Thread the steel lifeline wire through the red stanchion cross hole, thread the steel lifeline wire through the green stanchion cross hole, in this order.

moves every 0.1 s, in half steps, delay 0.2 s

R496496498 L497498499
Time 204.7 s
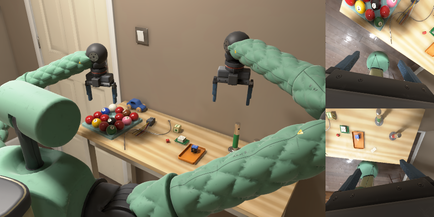C528 R566627486500600500596500472110e593580362 L435649535500600500596500472110e320645538

hold
R498496497
R500496496
R501494494501502502500
R500492493
R501492490503502501500
R501492490503502501500e499498498
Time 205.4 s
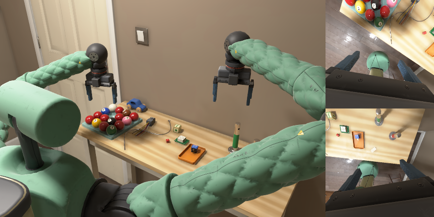C528 R566627485499600500596501472110e594580362 L435649535500600500596500472110e320645538

R503490489504504502500e499498498
R503490486502504503500e501502494
R504490483502504503500e503508493
R504490483505504504500e504510491
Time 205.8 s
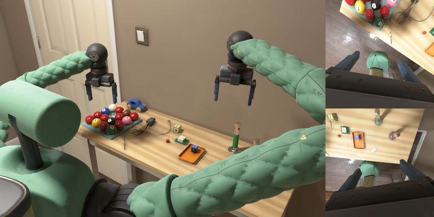C528 R567626484498600502595503470110e594581359 L435649535500600500596500472110e320645538

R504488483505504504500e503508489
R505488481503504505500e503508489
R504488479503504505500e504512488
R504488479506504506500e505514485
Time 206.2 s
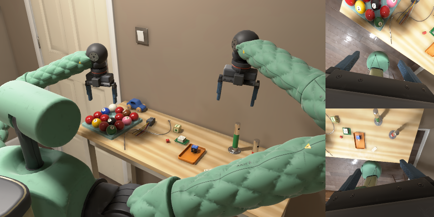C528 R569624480495600505594507467110e595585353 L435649535500600500596500472110e320645538

R505488478506504506500e506516482
R505486478506506506500e507516484
R504488476504506507500e507518484
R503488477505504509500e506520482
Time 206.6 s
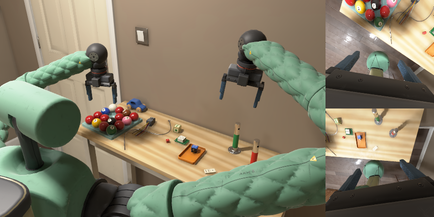C528 R570622477491599509593512465110e596588348 L435649535500600500596500472110e320645538

R503488477507504507500e507524481
R503488477507506507500e507526481
R503488477506504510500e508526483
R500490477506504510500e508530483
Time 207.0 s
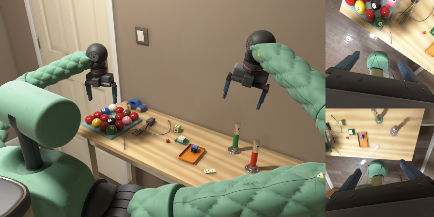C528 R571620472485598515590520462110e598596341 L435649535500600500596500472110e320645537

R498490478506504510500e509530485
R496490479506504510500e509532485
R496490479506502510500e509532488
R495490480508502509500e510536489
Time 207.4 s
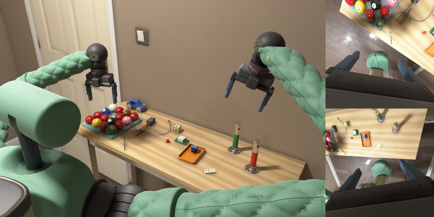C528 R572619468479596520588527460110e600603337 L435649535500600500596500472110e320645538

R493492481507502512500e510538489
R491490482507502512500e510538494
R490490483507500512500e511540495
R489490486507500512500e512538500
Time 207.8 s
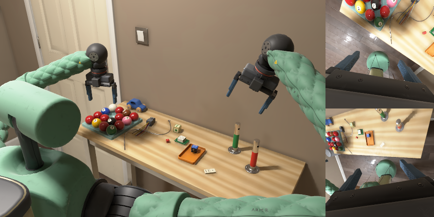C528 R571617464472592525584537460110e602612333 L435649535500600500596500472110e320645537

R487492487507498512500e511538503
R483490487507498512500
R481488488507498512500
R479488489507496512500
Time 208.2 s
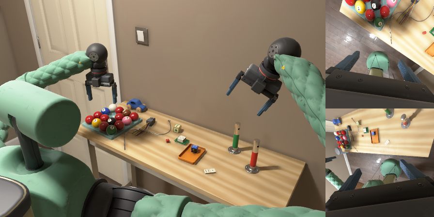C528 R569616461463587531580547463110e605624331 L435649535500600500596500472110e320645537

R478488490507496512500e513542518
R477488493506496510500e514540522
R474488492506494510500e515544528
R471486494506494510500e516548534
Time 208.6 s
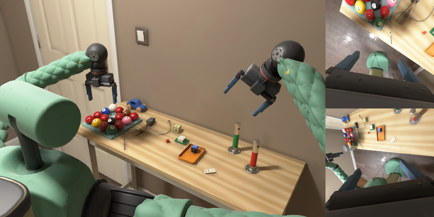C528 R566614459455583534577555467110e607631332 L435649535500600500596500472110e320645537

R469484495506494510500e518550541
R467484497506492510500e517548543
R466480498506490510500e517544546
R465480496505490509500e517542551
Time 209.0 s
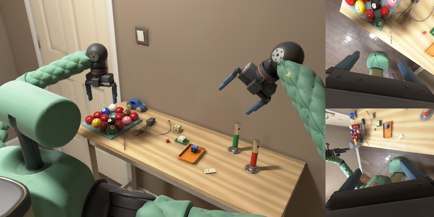C528 R560611459448577536574562473110e609639336 L435649535500600500596500472110e320645537

R463480497505490509500e516542553
R460478496504492507500e513538555
R460476496504490507500e513532555 Le504502500
R457476496504488507500e511526556 Le504502500
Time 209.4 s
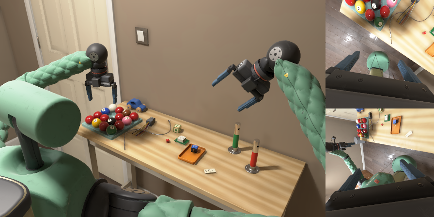C528 R554608459440572535571568481110e612645344 L435649535500600500596500472110e320645537

R456476497505488504500e507522557
R455476499505490504500e509520560
R455480507502490503500e509512565 Le508504502
R453490519499488503500e507512576
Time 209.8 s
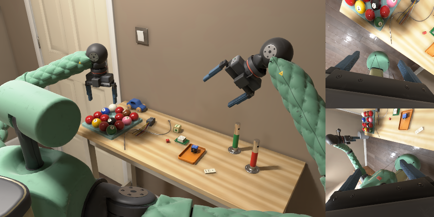C528 R544603459435568533569571489110e614650357 L435649535500600500596500472110e320645537

R450502537499488498500e506508590 Le506500501
R452518555496490498500e503508597 Le507510503
R452526563494492494500e501508600
R450530568495492491500e496502601 L498496497e507506503
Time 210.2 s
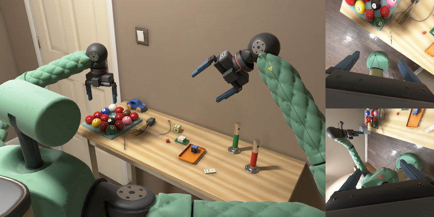C528 R536602463432568528569572494110e615651369 L435649535500600500596500472110e319644537

R452534567494492490500e493496596 Le508504502
R455538565493492488500e489498593
R457542568492492484500e484492597
R459544567491492482500e483484588
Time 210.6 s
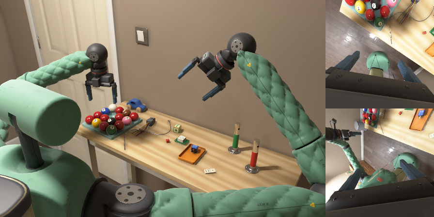C528 R526609478434573520573568495110e615651388 L435649535500600500596500472110e320645538

R463548565490492480500e479480588
R465546561489492478500e478480584
R463544555491492477500e477478577
R463544551494492478500e475480574
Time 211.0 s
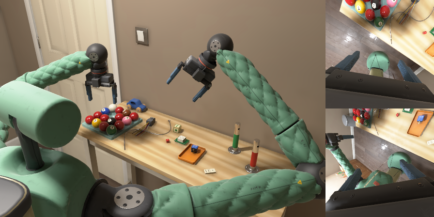C528 R518619493443581510582558496110e612648407 L435649535500600500596500472110e320645537

R465538547494494478500e473474571
R468536543494494478500e472474566
R468536540494494478500e471476564
R471532537494496478500e469472561
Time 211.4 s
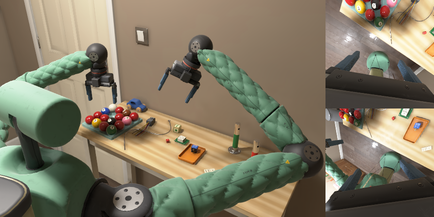C528 R511629504456590501590544497110e607642422 L435649535500600500596500472110e320645537

R473530533494496478500e471472555
R476528529495496480500e472476550
R478526525496496482500e471478548
R481522523498496482500e474480542
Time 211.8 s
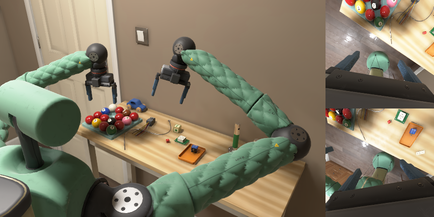C528 R506637513471596495596529499110e602635433 L435649535500600500596500472110e320644538

R482518520498496482500e473476540
R485516518497496483500e475480536
R488514515498498485500e476484533
R489514513499498487500e478486530
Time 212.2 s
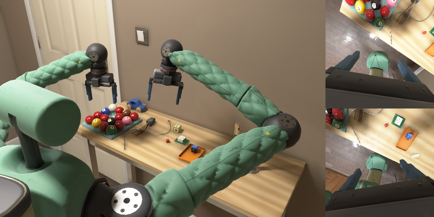C528 R502642519484598491599516501110e596629441 L435649535500600500596500472110e320644538

R491510512498498489500e481488526
R494508509498498489500e482492525
R494508506499500491500e485494521
R494504506500500493500e487496517
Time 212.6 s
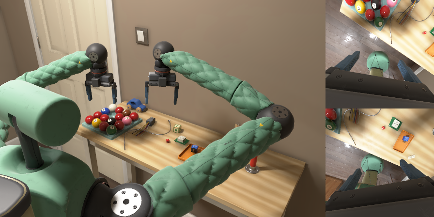C528 R500646522495599488600505503110e592624447 L435649535500600500596500472110e320644537

R496502505500500496500e487498517
hold
hold
hold
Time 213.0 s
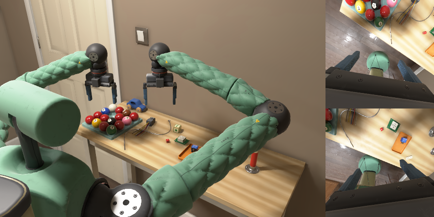C528 R499647524500599488600501503110e590623449 L435649535500600500596500472110e320644537

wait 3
R498496497
R497494495
hold
hold
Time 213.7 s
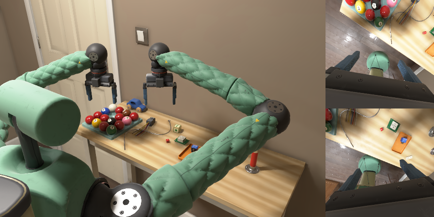C528 R499647524500599488600501503110e590622449 L435649535500600500596500472110e320644537

R497498499499500498500
R497498499499500498460 L497498499500500500460
R486508504500498500460e489492513 L482496504500498500460e482496490
R470520509500498500460e481478519 L459494513500494500460e451478478
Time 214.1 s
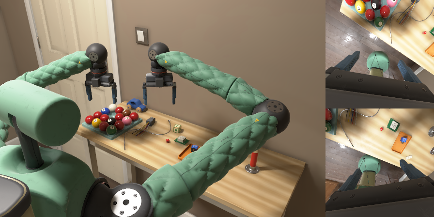C528 R499647524500599487600500503110e590622449 L435649535500600500596500472110e320644537

R448534518499496498460e467486539 L430492524502490499460e418452461
R432544527497494499460e455506560 L409490532502486499460e398436445
R424554533497494499460e449522574 L399488538500484500460e394430434
R424556533497494499464e446526573 L399490538499486498477e403436430
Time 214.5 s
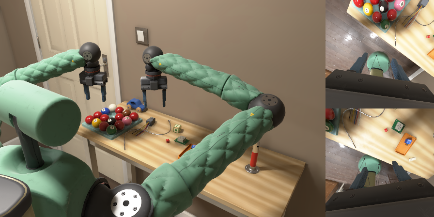C528 R489654528501599486600500506062e584619456 L422648540500600501598500479045e303634529

R426556532497494499500e443526572 L405490537499486498500e417464438
R426556529497494499500e441528569 L412490533500486500500e435498455
R429558529497496499500e442532566 L431492526501490502500
R433562529497496499500e443534561 L454492517501494502500
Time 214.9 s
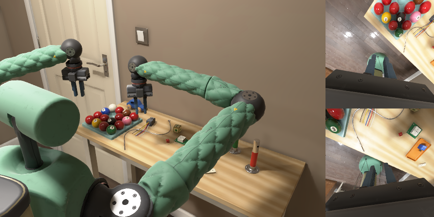C528 R473667535503599483599499510026e573623470 L401647549501600500599499489022e284626516

R441568527498494501500e448536553 L478494506500496500500
R447574521
R457580517500498500500
R466586514500498500500
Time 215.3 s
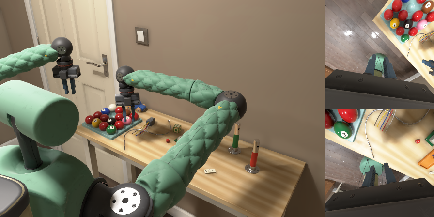C528 R461680541504598481599499514026e565627479 L394646552501600500600499493022e280627513

R475590508
R483582506e480550521
R490564504e483536515
R496542500
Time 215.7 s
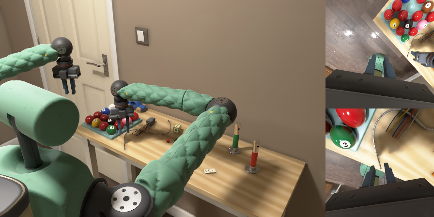C528 R454699544504598481599499515026e558637485 L394646552500600500600499493022e280627513

R499520498
hold
hold
hold
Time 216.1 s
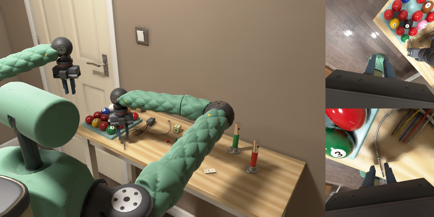C528 R453707545504598481599499515026e557642487 L394646552501600500600499493022e280627513

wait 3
R503498498 L502494496
R505498497 L504494495
hold
L502496496
hold
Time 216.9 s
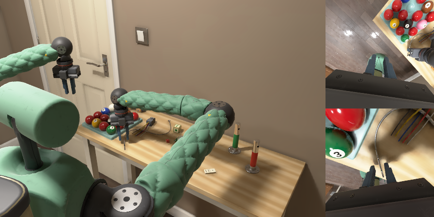C528 R453707545504598481599499515026e557642487 L395646551501600500600499493022e280627513

hold
R502500499498500501500
R500504500
R500508500
R500508500
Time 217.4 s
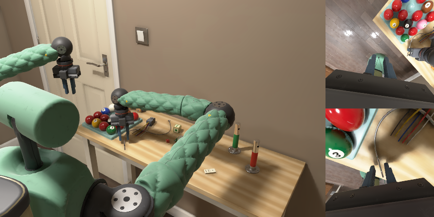C528 R453708545503598480599500515026e557643487 L395646551501600500600499493022e281627513

R502508499501502502500
R502508499
R501508497
R501508497
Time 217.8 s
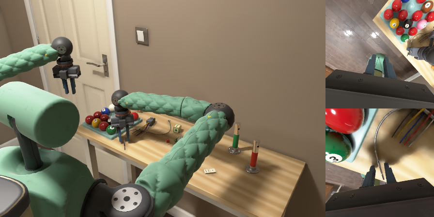C528 R453710545502598481599500514026e557644487 L395646551501600500600499493022e281627513

R501508497
R502508499
R501498497500500500474
hold
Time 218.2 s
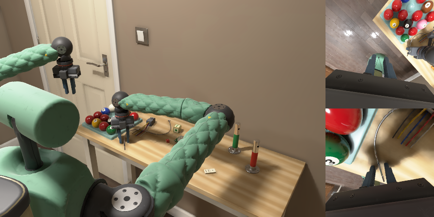C528 R453712545503598481599500514026e557645487 L395646551501600500600499493022e280627513

hold
R502498496
hold
hold
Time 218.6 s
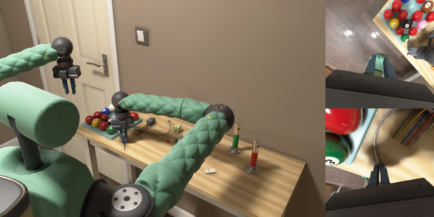C528 R453712545503598481599500514006e557645487 L395646551500600500600499493022e281627513

R498494478500498500500
R494488456500496500500
R491486440501494502500
R489490429500492500500
R489492425500492500500
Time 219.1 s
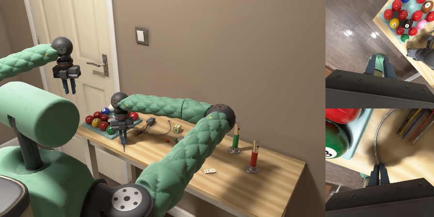C528 R452711539503598481599500516006e560645485 L395646551501600500600499493022e281627513

R489488425500492500500e507494493
R488478427500494500500
R486460436498496501500
R485430456498500501500
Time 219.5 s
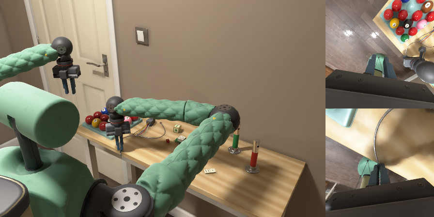C528 R450710526504598482598500521006e562644483 L395646551501600500600499493022e281627513

R485404472500504500500
R490394480500510500500e495446496
R496392479498516501500e501444490
R508392471498522501500e511444479
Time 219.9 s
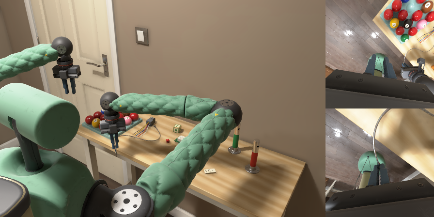C528 R446694516504598482598500520006e562633482 L395646551501600500600499493022e281628513

R519398465500526500500
R526400463500532500500
R532402460500534500500
R534402456500536500500e534452451
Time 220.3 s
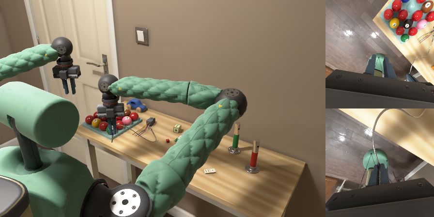C528 R448674511501598481600500506006e565623477 L395646551501600500600499493022e281627513

R534404456498536501500e531450448
R532402457498536501500e530450446
R533404459499536498500e529456447
R535402457499536498500e527454444
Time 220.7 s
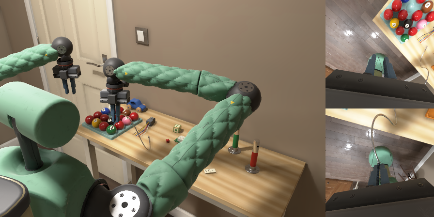C528 R454654502496598482598501480006e573612465 L395646551501600500600499493022e280627513

R534402456500536500500e526458442
R533408459500534500500e523462446
R531418462500530500500e519468451
R523436472500522500500e513476464
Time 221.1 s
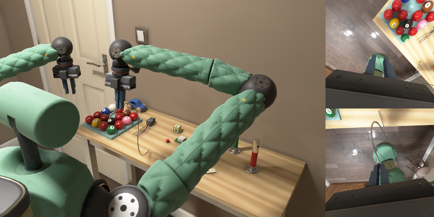C528 R461634493491598483589500455006e579601452 L395646551501600500600499493022e280627513

R515458482500516500500
R507478489
hold
hold
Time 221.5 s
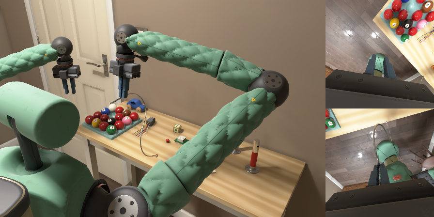C528 R466620487488598485580501440006e582595443 L395646551501600500600499493022e280627513

hold
R501496497
hold
hold
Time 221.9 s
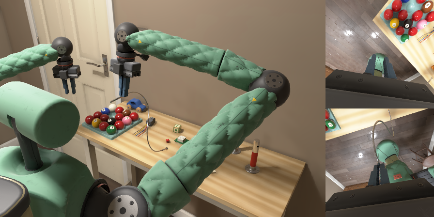C528 R466619487488598485579500439006e583594442 L395646551501600500600499493022e280627513

hold
hold
hold
hold
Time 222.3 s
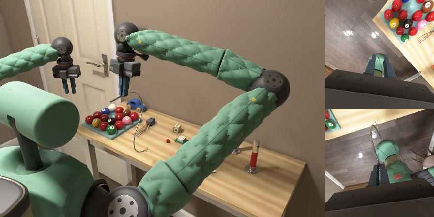C528 R466619487488598485579500439006e583594442 L395646551501600500600499493022e280627513

hold
hold
hold
hold
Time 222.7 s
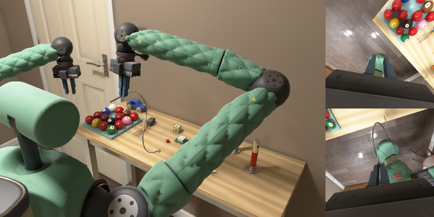C528 R466619487488598485579500439006e583594442 L395646551500600500600499493022e280627513

hold
hold
hold
hold
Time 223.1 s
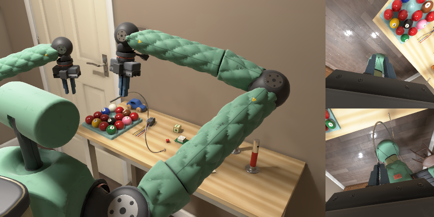C528 R466619487488598485579500439006e583594442 L395646551501600500600499493022e280627513

hold
hold
hold
hold
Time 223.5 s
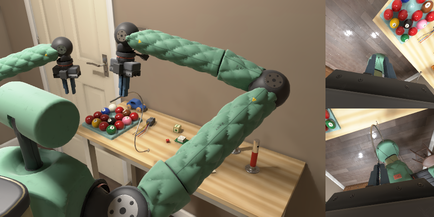C528 R466619487488598485579500439006e583594442 L395646551501600500600499493022e280627513

hold
hold
hold
hold
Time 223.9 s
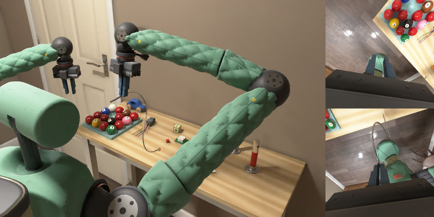C528 R466619487488598485579500439006e583594442 L395646551500600500600499493022e280627513

hold
hold
hold
hold
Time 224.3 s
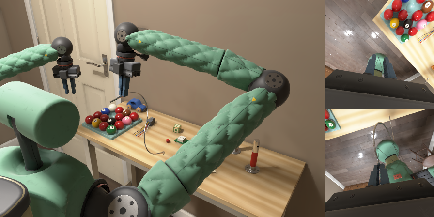C528 R466619487488598485579500439006e583594442 L395646551500600500600499493022e280627513

hold
hold
hold
hold
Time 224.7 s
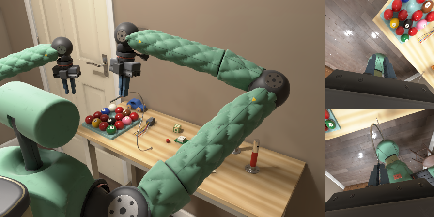C528 R466619487488598485579500439006e583594442 L395646551501600500600499493022e280627513

hold
hold
hold
hold
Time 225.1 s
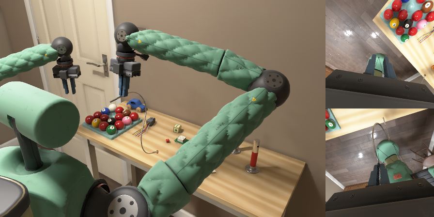C528 R466619487488598485579500439006e583594442 L395646551501600500600499493022e280627513

hold
hold
hold
hold
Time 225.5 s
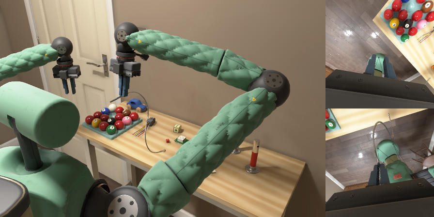C528 R466619487488598485579500439006e583594442 L395646551501600500600499493022e280627513

hold
hold
hold
R518500491500508500500 L524498490500498500500
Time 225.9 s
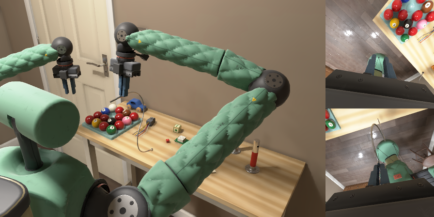C528 R466619487488598485579500439006e583594442 L395646551500600500600499493022e280627513

R536502485500518500500 L552500482501496497500
R557506479500528500500e541520449 L582500473501494497500
R569508474500532500500e547522436 L601500469501492497500
R572508472500536500500e549526430 L606500466502490496500
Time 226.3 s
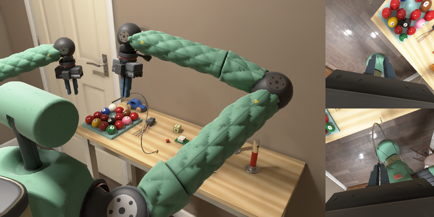C528 R469620486487598486575500434006e586596438 L400646550501600500600499494022e284627516

R572508472500536500500e546530430 L604502467501490494500
R572506472499538498500e544532426 L604502467501492494500
R571508475499538498500e541534426 L606502466501492494500e589482542
R571508475500536500500e538536428 L604502467501490494500e588484537
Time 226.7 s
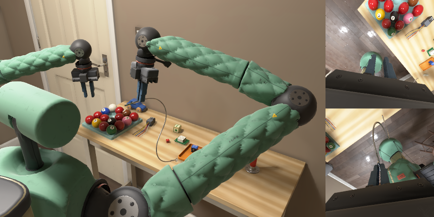C528 R484622481484598489556501417006e596600422 L421647543504600501600496501022e298623524

R573508474500536500500e537540426 L606502466500490493500e592488535
R573510474499536498500e532540429 L602502468499492494500e591492533
R574512476499538498500e529544428 L602502468500492496500e596490530
R574512476501538497500e527546429 L602502468501490494500e598490527
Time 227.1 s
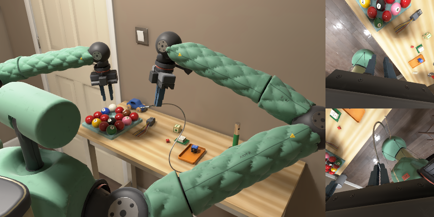C528 R500624476481598494532500405006e604607405 L444648536507600502599493508022e316618531

R575514477501536497500e523548430 L602504468501490494500e597492525
R576514479500536500500e521548431 L600502467501492494500e598492518
R581518479500538500500e519554427 L602502468501492494500e603494515
R584522479499538498500e515556430 L604502467501490494500e603494512
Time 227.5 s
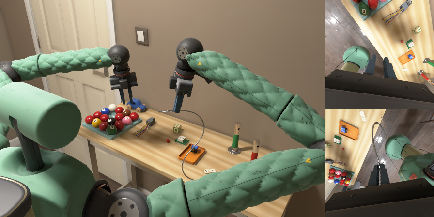C528 R516628471481598499505500400006e610617388 L466649529510599502598490514022e337615536

R583524482499536498500e511554434 L602502468501490494500e604496509
R586526483501536497500e509554434 L600502467501492494500e601496504
R590530482501536497500 L600502467500492493500e605496499
R591534484500536500500 L601502469502490492500
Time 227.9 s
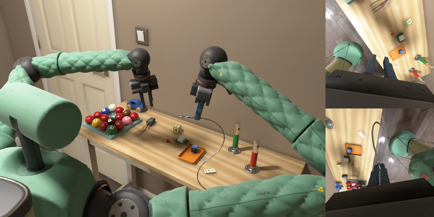C528 R535633466481598504477499403006e613628371 L489650523513599504597487521022e358612538

R593536487500536500500 L601502469502492492500
R596538488499536498500 L602506468503494489500
R594538489501534497500 L602510471503494486500
R594540489501536497500 L602514471504496479500
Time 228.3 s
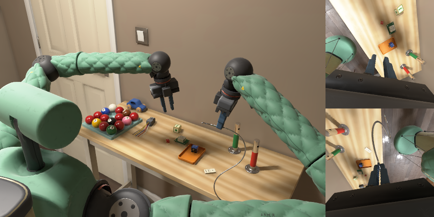C528 R555641463482598509452499412006e614641356 L511651516517598505595482527022e379610537

R596540488501536497500 L603518470506498475500e576524491
R597540490500536500500 L605522469506500471500e572528491
R599540489500534500500 L605522469506502468500
R597542490501534497500 L604522471507504465500
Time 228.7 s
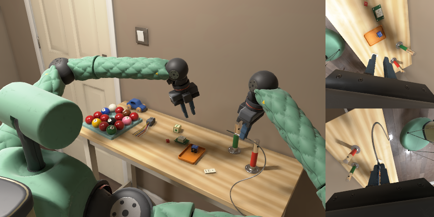C528 R576650461486598513431500428006e612650344 L534655509529595508591470529022e395612535

R595544494501536497500e489526471 L604524471509504464500
R580558505499536498500e493522481 L606524470509502464500
R561570519499530498500 L603526472507502465500
R534576533501524497500 L600530476507502465500
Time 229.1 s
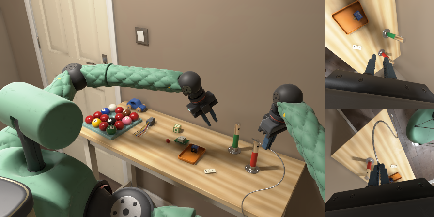C528 R598660459490598516414499448006e609657335 L557660503550586512582449526022e408619533

R510572539502518499500 L595538482508502467500
R496552540502512499500 L588546491510502466500
R492528533502506499500 L574550499510502470500
R490508530 L551542504507500477500
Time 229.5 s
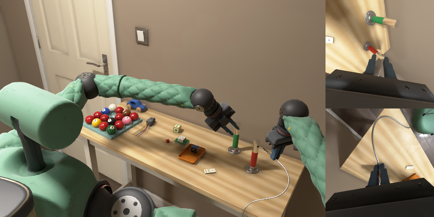C528 R607678465493598517406499467006e609657335 L582669497571569515566428522022e423632529

R489500523500502500500 L531528505505500485500
R491496515 L512514504
hold
hold
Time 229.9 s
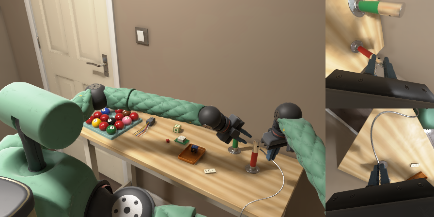C528 R606681471494598518405500468006e610656338 L592677498579559517556419518022e428640528

L497496499
hold
hold
hold
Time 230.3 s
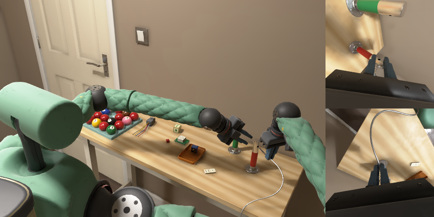C528 R605681472494598518405500469006e611655339 L592678498580558517555418518022e428641528

hold
hold
L496496498
R494494499 L493496500
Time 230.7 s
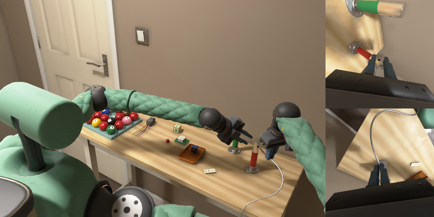C528 R605681472494598518405500469006e611655339 L592678498580558517555418518022e428641528

R492494498
hold
hold
R499496498
hold
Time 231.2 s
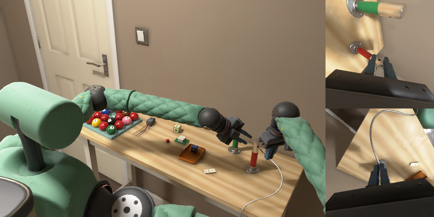C528 R605681472494598518405500469006e611655339 L592678498580558517555418518022e427641528

hold
R499496503
R501494506 L500498500
R501494509 L503500501
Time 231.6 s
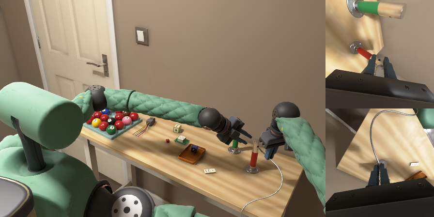C528 R605681472494598518405500469006e611655339 L592678498580558517555418518022e427641528

R496496509 L504500500
R494496509 L503500498
R494496509 L503500498501500497500
R495496510 L503500498
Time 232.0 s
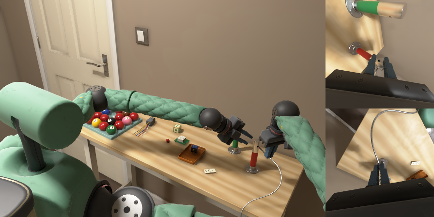C528 R605681474494598518405500469006e611654341 L593678499580558517555418518022e428642528

R495496510 L503500501
R495496510 L503500501
R494496509 L502500499
R492494510 L503498498
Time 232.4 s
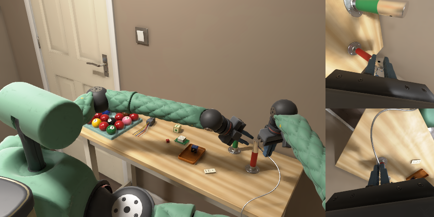C528 R604681476494598518405500469006e612653343 L594679499580557518554418518022e429643528

R492494510 L504498500
R495496510 L503500501
R495498510 L503500501
R494496509 L503500498
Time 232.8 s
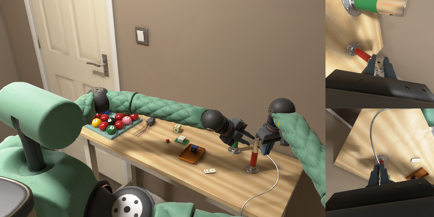C528 R603681479494598518405500469006e612652345 L595680499580557518554418518022e430643527

R494494509 L503500498
R494494509 L502500499
R493496511 L501500502
R493496511 L503500501
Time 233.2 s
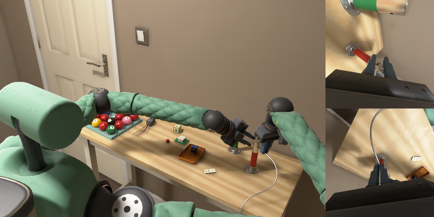C528 R603681481494598518405500469006e613651347 L597681499580557517554418518022e431644527

R494496509 L503500501
R494496509 L503500498
R494496509 L503500498
R494494509 L502500499
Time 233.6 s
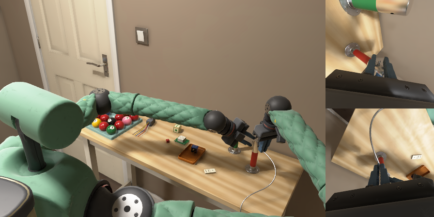C528 R602681483494598518405500469006e613650350 L598681500580557518554418518022e432644526

R494494509 L502500499
R495496508 L502498499
R497496502
hold
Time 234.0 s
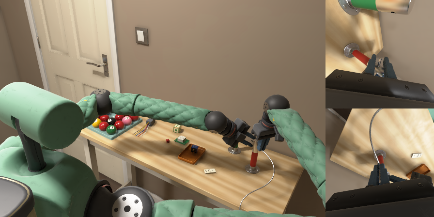C528 R601681485494598518405500469006e613649352 L599682500580557517554418518022e433645526

L496496498500500500478
hold
hold
hold
hold
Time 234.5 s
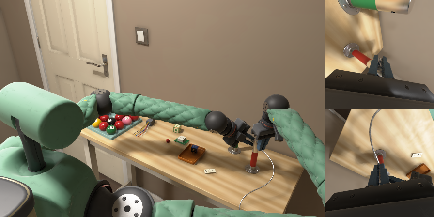C528 R601681486494598518405500469006e613649352 L599682500580557517554418518006e433645526

hold
hold
hold
R497496499500500500529
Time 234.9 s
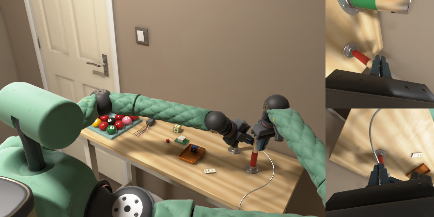C528 R601681486494598518405500469006e614649352 L599682500580557517554418518005e433645526

hold
hold
hold
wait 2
R497496502 L497496502
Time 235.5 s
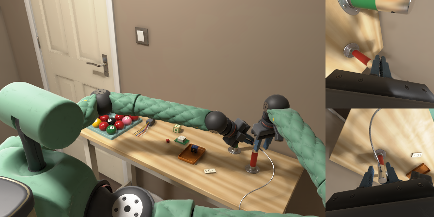C528 R601681486494598518405499469035e614649352 L599682500580557518554418518005e433645526

R492496514 L492496514
R488498526 L488496526
R484500535 L484496535
R484500538 L484496538
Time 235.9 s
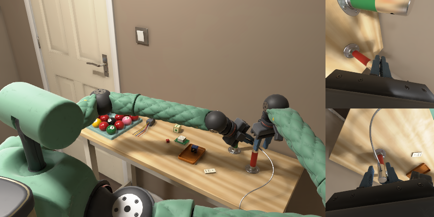C528 R601681487493598518405499469035e614649354 L598682501580557518554418518005e432645526

R484498538502500499500e503480543 L484496538
R484498538e503480543 L486496534
R487496532e502486538 L486496530
R489498523e502488529 L489496523
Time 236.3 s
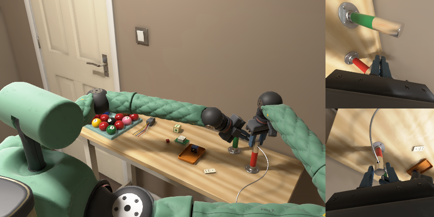C528 R598681495494598518405500469035e615645361 L596682509580557517554418518005e428645528

hold
L497496499
R499496498500500500465 L498496497
R497496499
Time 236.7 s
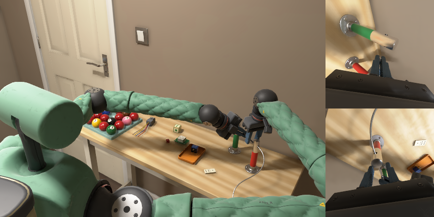C528 R596682501494598518405500469035e615643366 L594682514580557517554418518005e426645530

hold
hold
hold
hold
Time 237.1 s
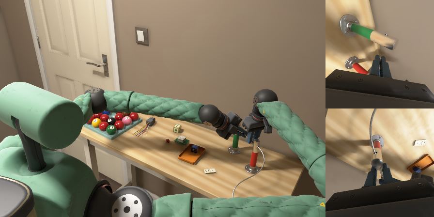C528 R596682501494598518405500469008e615643366 L594682514580557517554418518005e425645530

L497496499500500500517
hold
hold
hold
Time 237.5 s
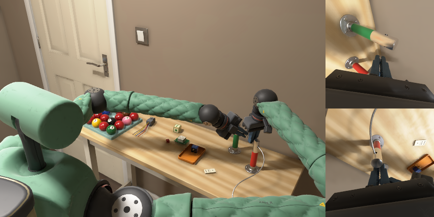C528 R596682501494598518405500469006e615643366 L594682514580557517554418518005e425645530

hold
L483488496
L463474497e482490509
L447466514e463482516
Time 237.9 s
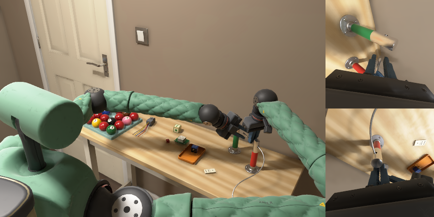C528 R596682501494598518405500469006e615643366 L594682515580557517554418518022e425645530

L442468536e453488519
R494496506 L448480557e455500518
R492496517 L464490571e468502513
R490498522 L481502565
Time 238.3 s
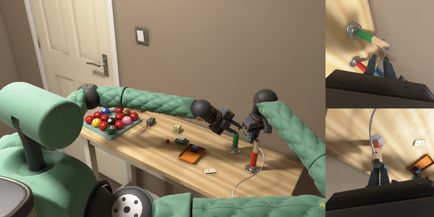C528 R596682500494598518405500469006e615643366 L585677518580557518554418518022e416641534

R490498522 L497508549
R492498514 L504508526
R496496505
hold
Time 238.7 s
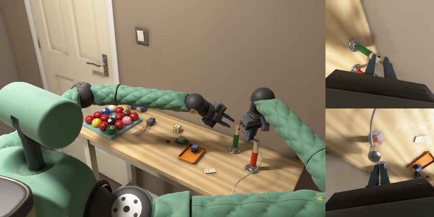C528 R595682505494598518405500469006e615641371 L581678532580557517554418518022e411641536

hold
hold
hold
hold
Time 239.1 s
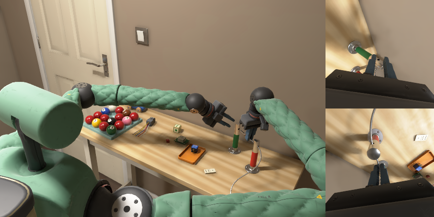C528 R594682506494598518405500469006e615641371 L581678532580557517554418518022e411641536

hold
hold
R495496503 L499498498
R493496507 L500498500
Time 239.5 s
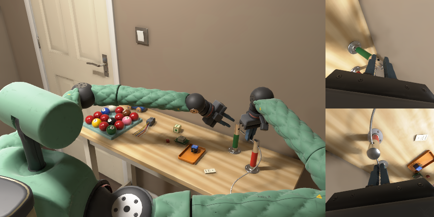C528 R594682506494598518405500469006e615641371 L581678532580557517554418518022e411641536

R494496509 L502500499
R494496509 L503500501
R494494509 L503500501
R494494509
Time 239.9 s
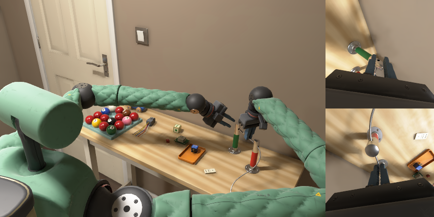C528 R594682507494598518405500469006e615640373 L582678533580557517554418518022e411642536

R494496509 L502498499
R494496509 L502500499
R495496510 L502500499
R495496510 L502500499
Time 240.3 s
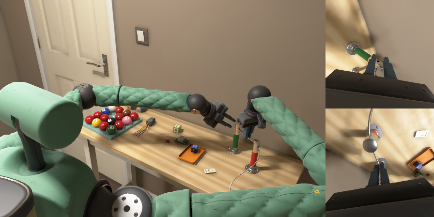C528 R593682510494598518405500469006e615640375 L583679533580557517554418518022e412642535

R494496509
R494496509 L502500499
R494494509 L502498499
R494494509 L502500499
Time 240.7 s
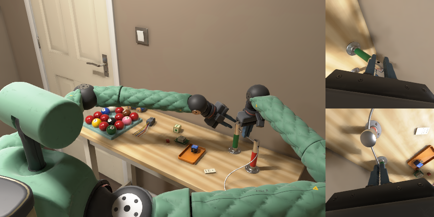C528 R592682512494598518405500469006e615639377 L584680533580557517554418518022e413643535

R494496509 L502500499
R492496510 L502500499
R493496511 L503498501
R495496510 L502498499
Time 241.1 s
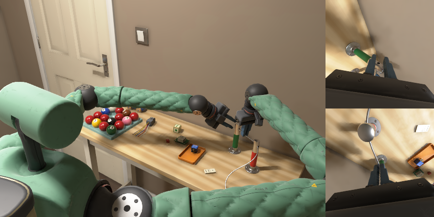C528 R592682514494598518405500469006e615638379 L585680533580557517554418518022e414643535

R494496509 L502500499
R494496509 L500500500
R495496510 L500500500
R493496511 L502500499
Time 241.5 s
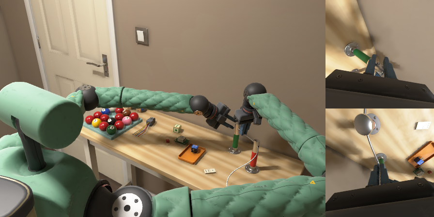C528 R591682516494598518405500469006e615638381 L586681534580557517554418518022e415643534

R493496511 L503500501
R493496511502500499500 L503500501
R493496511
R494496509 L500500500
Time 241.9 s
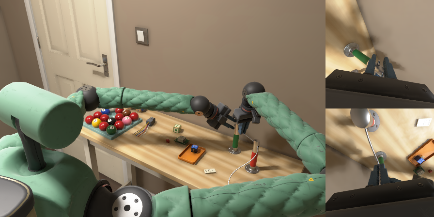C528 R590682518494598518405500469006e614637384 L587682534580557517554418518022e416644534

R494494506
hold
R497496502
L498496497500500500478
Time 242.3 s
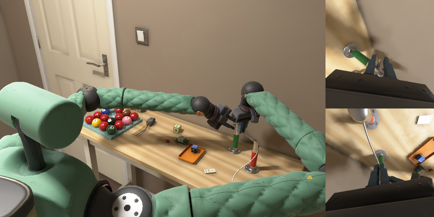C528 R589682520494598518405500469006e614636386 L587682534580557517554418518022e416644534

hold
hold
hold
hold
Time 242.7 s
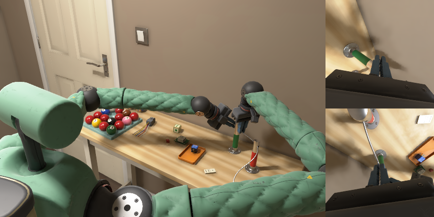C528 R590682520494598518405500469006e614637386 L587682534580557517554418518005e416644534

hold
R497496499500500500500
hold
hold
R497496499
R497496499500500500526
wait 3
R498492497 L495496503
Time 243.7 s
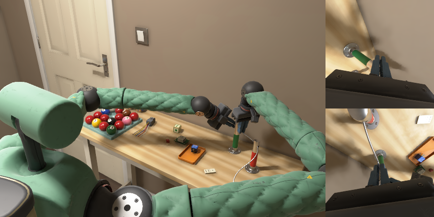C528 R590682520494598518405500469016e614637386 L587682534580557517554418518005e417644534

R497476495 L490496518
R499456494 L485496537
R501432486 L479496553
R504416476 L475496560
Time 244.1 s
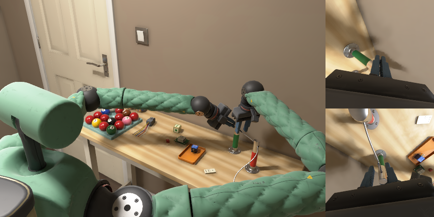C528 R590679519494598518405500469032e614636385 L587682536580557517555418518005e415645534

R511412460 L470498558498492501500
R518420445e501492467 L463498551493484504500
R521430431 L460500534490476506500
R522436425 L459502518487470510500
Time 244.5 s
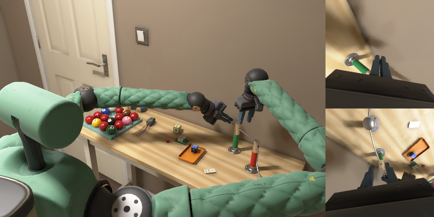C528 R592663513494598518405500469032e614634380 L582682548579558519554419521005e411645536

R522446428 L464506506486468511500
R520454436 L463506501485466509500
R513464452 L461506498485466507500
R506474468 L460506496484466505500
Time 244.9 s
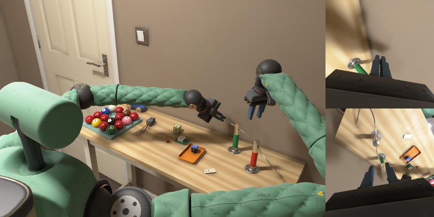C528 R596652500494598518405500469032e614636371 L575683551571564527554424537005e409642537

R500486484 L463508490484466500500
L463508485483466499500e506502499
R499496498 L462508481485466498500
L464508480485468498500
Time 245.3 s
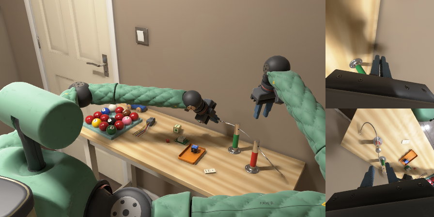C528 R598647493494598518405500469032e614637366 L568685550562570536544432558005e407641537

L465510477485468498500
L463510478485466498500
L463510478483466496500
L463510478485468495500
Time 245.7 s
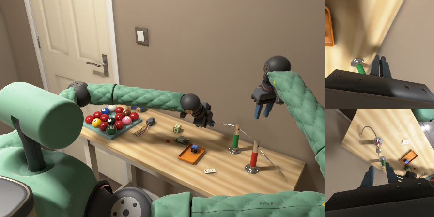C528 R599647493494598518405500469032e614637366 L561688546554574541527439574005e406641538

L463508478486468497500
L469508479486472497500
R496496498502500499500 L473506483489478497500
L482504490493484500500
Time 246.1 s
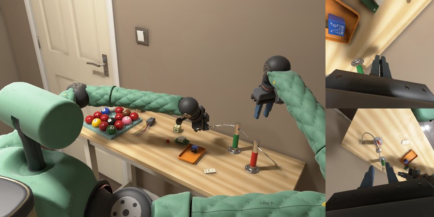C528 R599647493494598518405500469032e614637366 L554691541545577545503448585005e404643538

L489500493
R497496499
hold
hold
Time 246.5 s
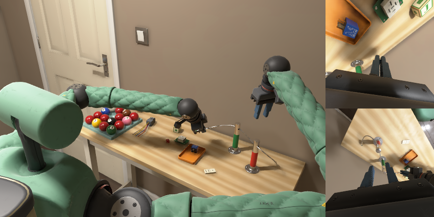C528 R598647493494598518405500469032e614638366 L551692539541579546495452588005e404644538

hold
L497496499
hold
hold
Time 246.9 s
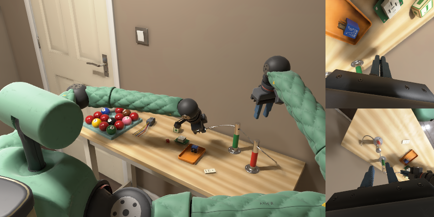C528 R598647493494598518405500469032e614638366 L551692539541579546495452588005e404644538

hold
L496498498500500500540
L496498498500500500540
L497498499500500500540
L499496498500500500520
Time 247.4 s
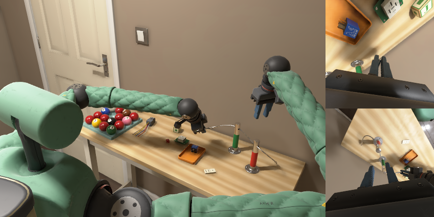C528 R598647493494598518405500469032e614638366 L551692539540579546495452588019e404644538

hold
L493484493
L487468487
L480442479
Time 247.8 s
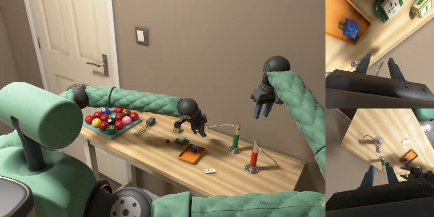C528 R598647493494598518405500469032e614638366 L551692539540579546495452588050e404644538

L475424475
L475410475
L483408480
L488412484
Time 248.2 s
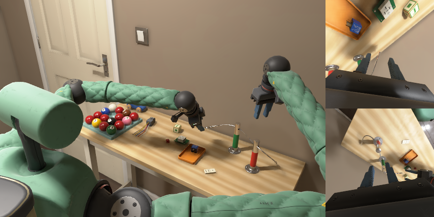C528 R598647493494598518405500469032e614638366 L547679535540579546494452588050e401638539

L491420489
L491436494
L492456495
L495476496
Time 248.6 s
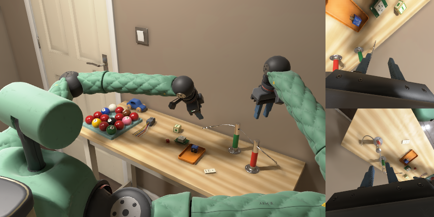C528 R599647493494598518405500469032e614638366 L545662532540579546495452588050e400628538

hold
hold
L497496499
hold
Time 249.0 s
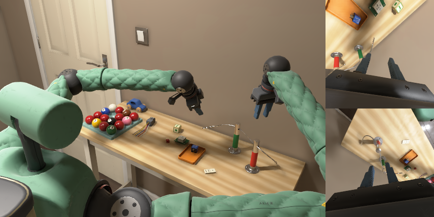C528 R598647493494598518405500469032e614638366 L544658532540579546495452588050e400625537

hold
hold
hold
hold
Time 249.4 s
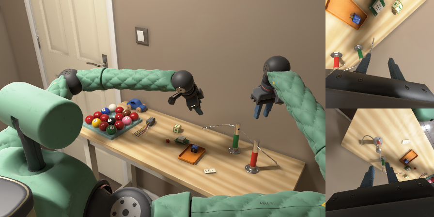C528 R598647493494598518405500469032e614638366 L544658532540579546495452588050e399625537

hold
hold
hold
hold
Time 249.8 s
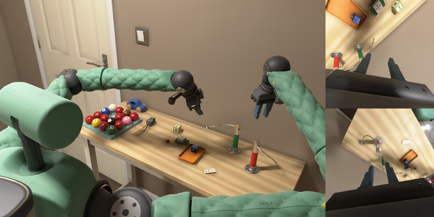C528 R598647493494598518405500469032e614638366 L544658532540579546495452588050e399625537

done
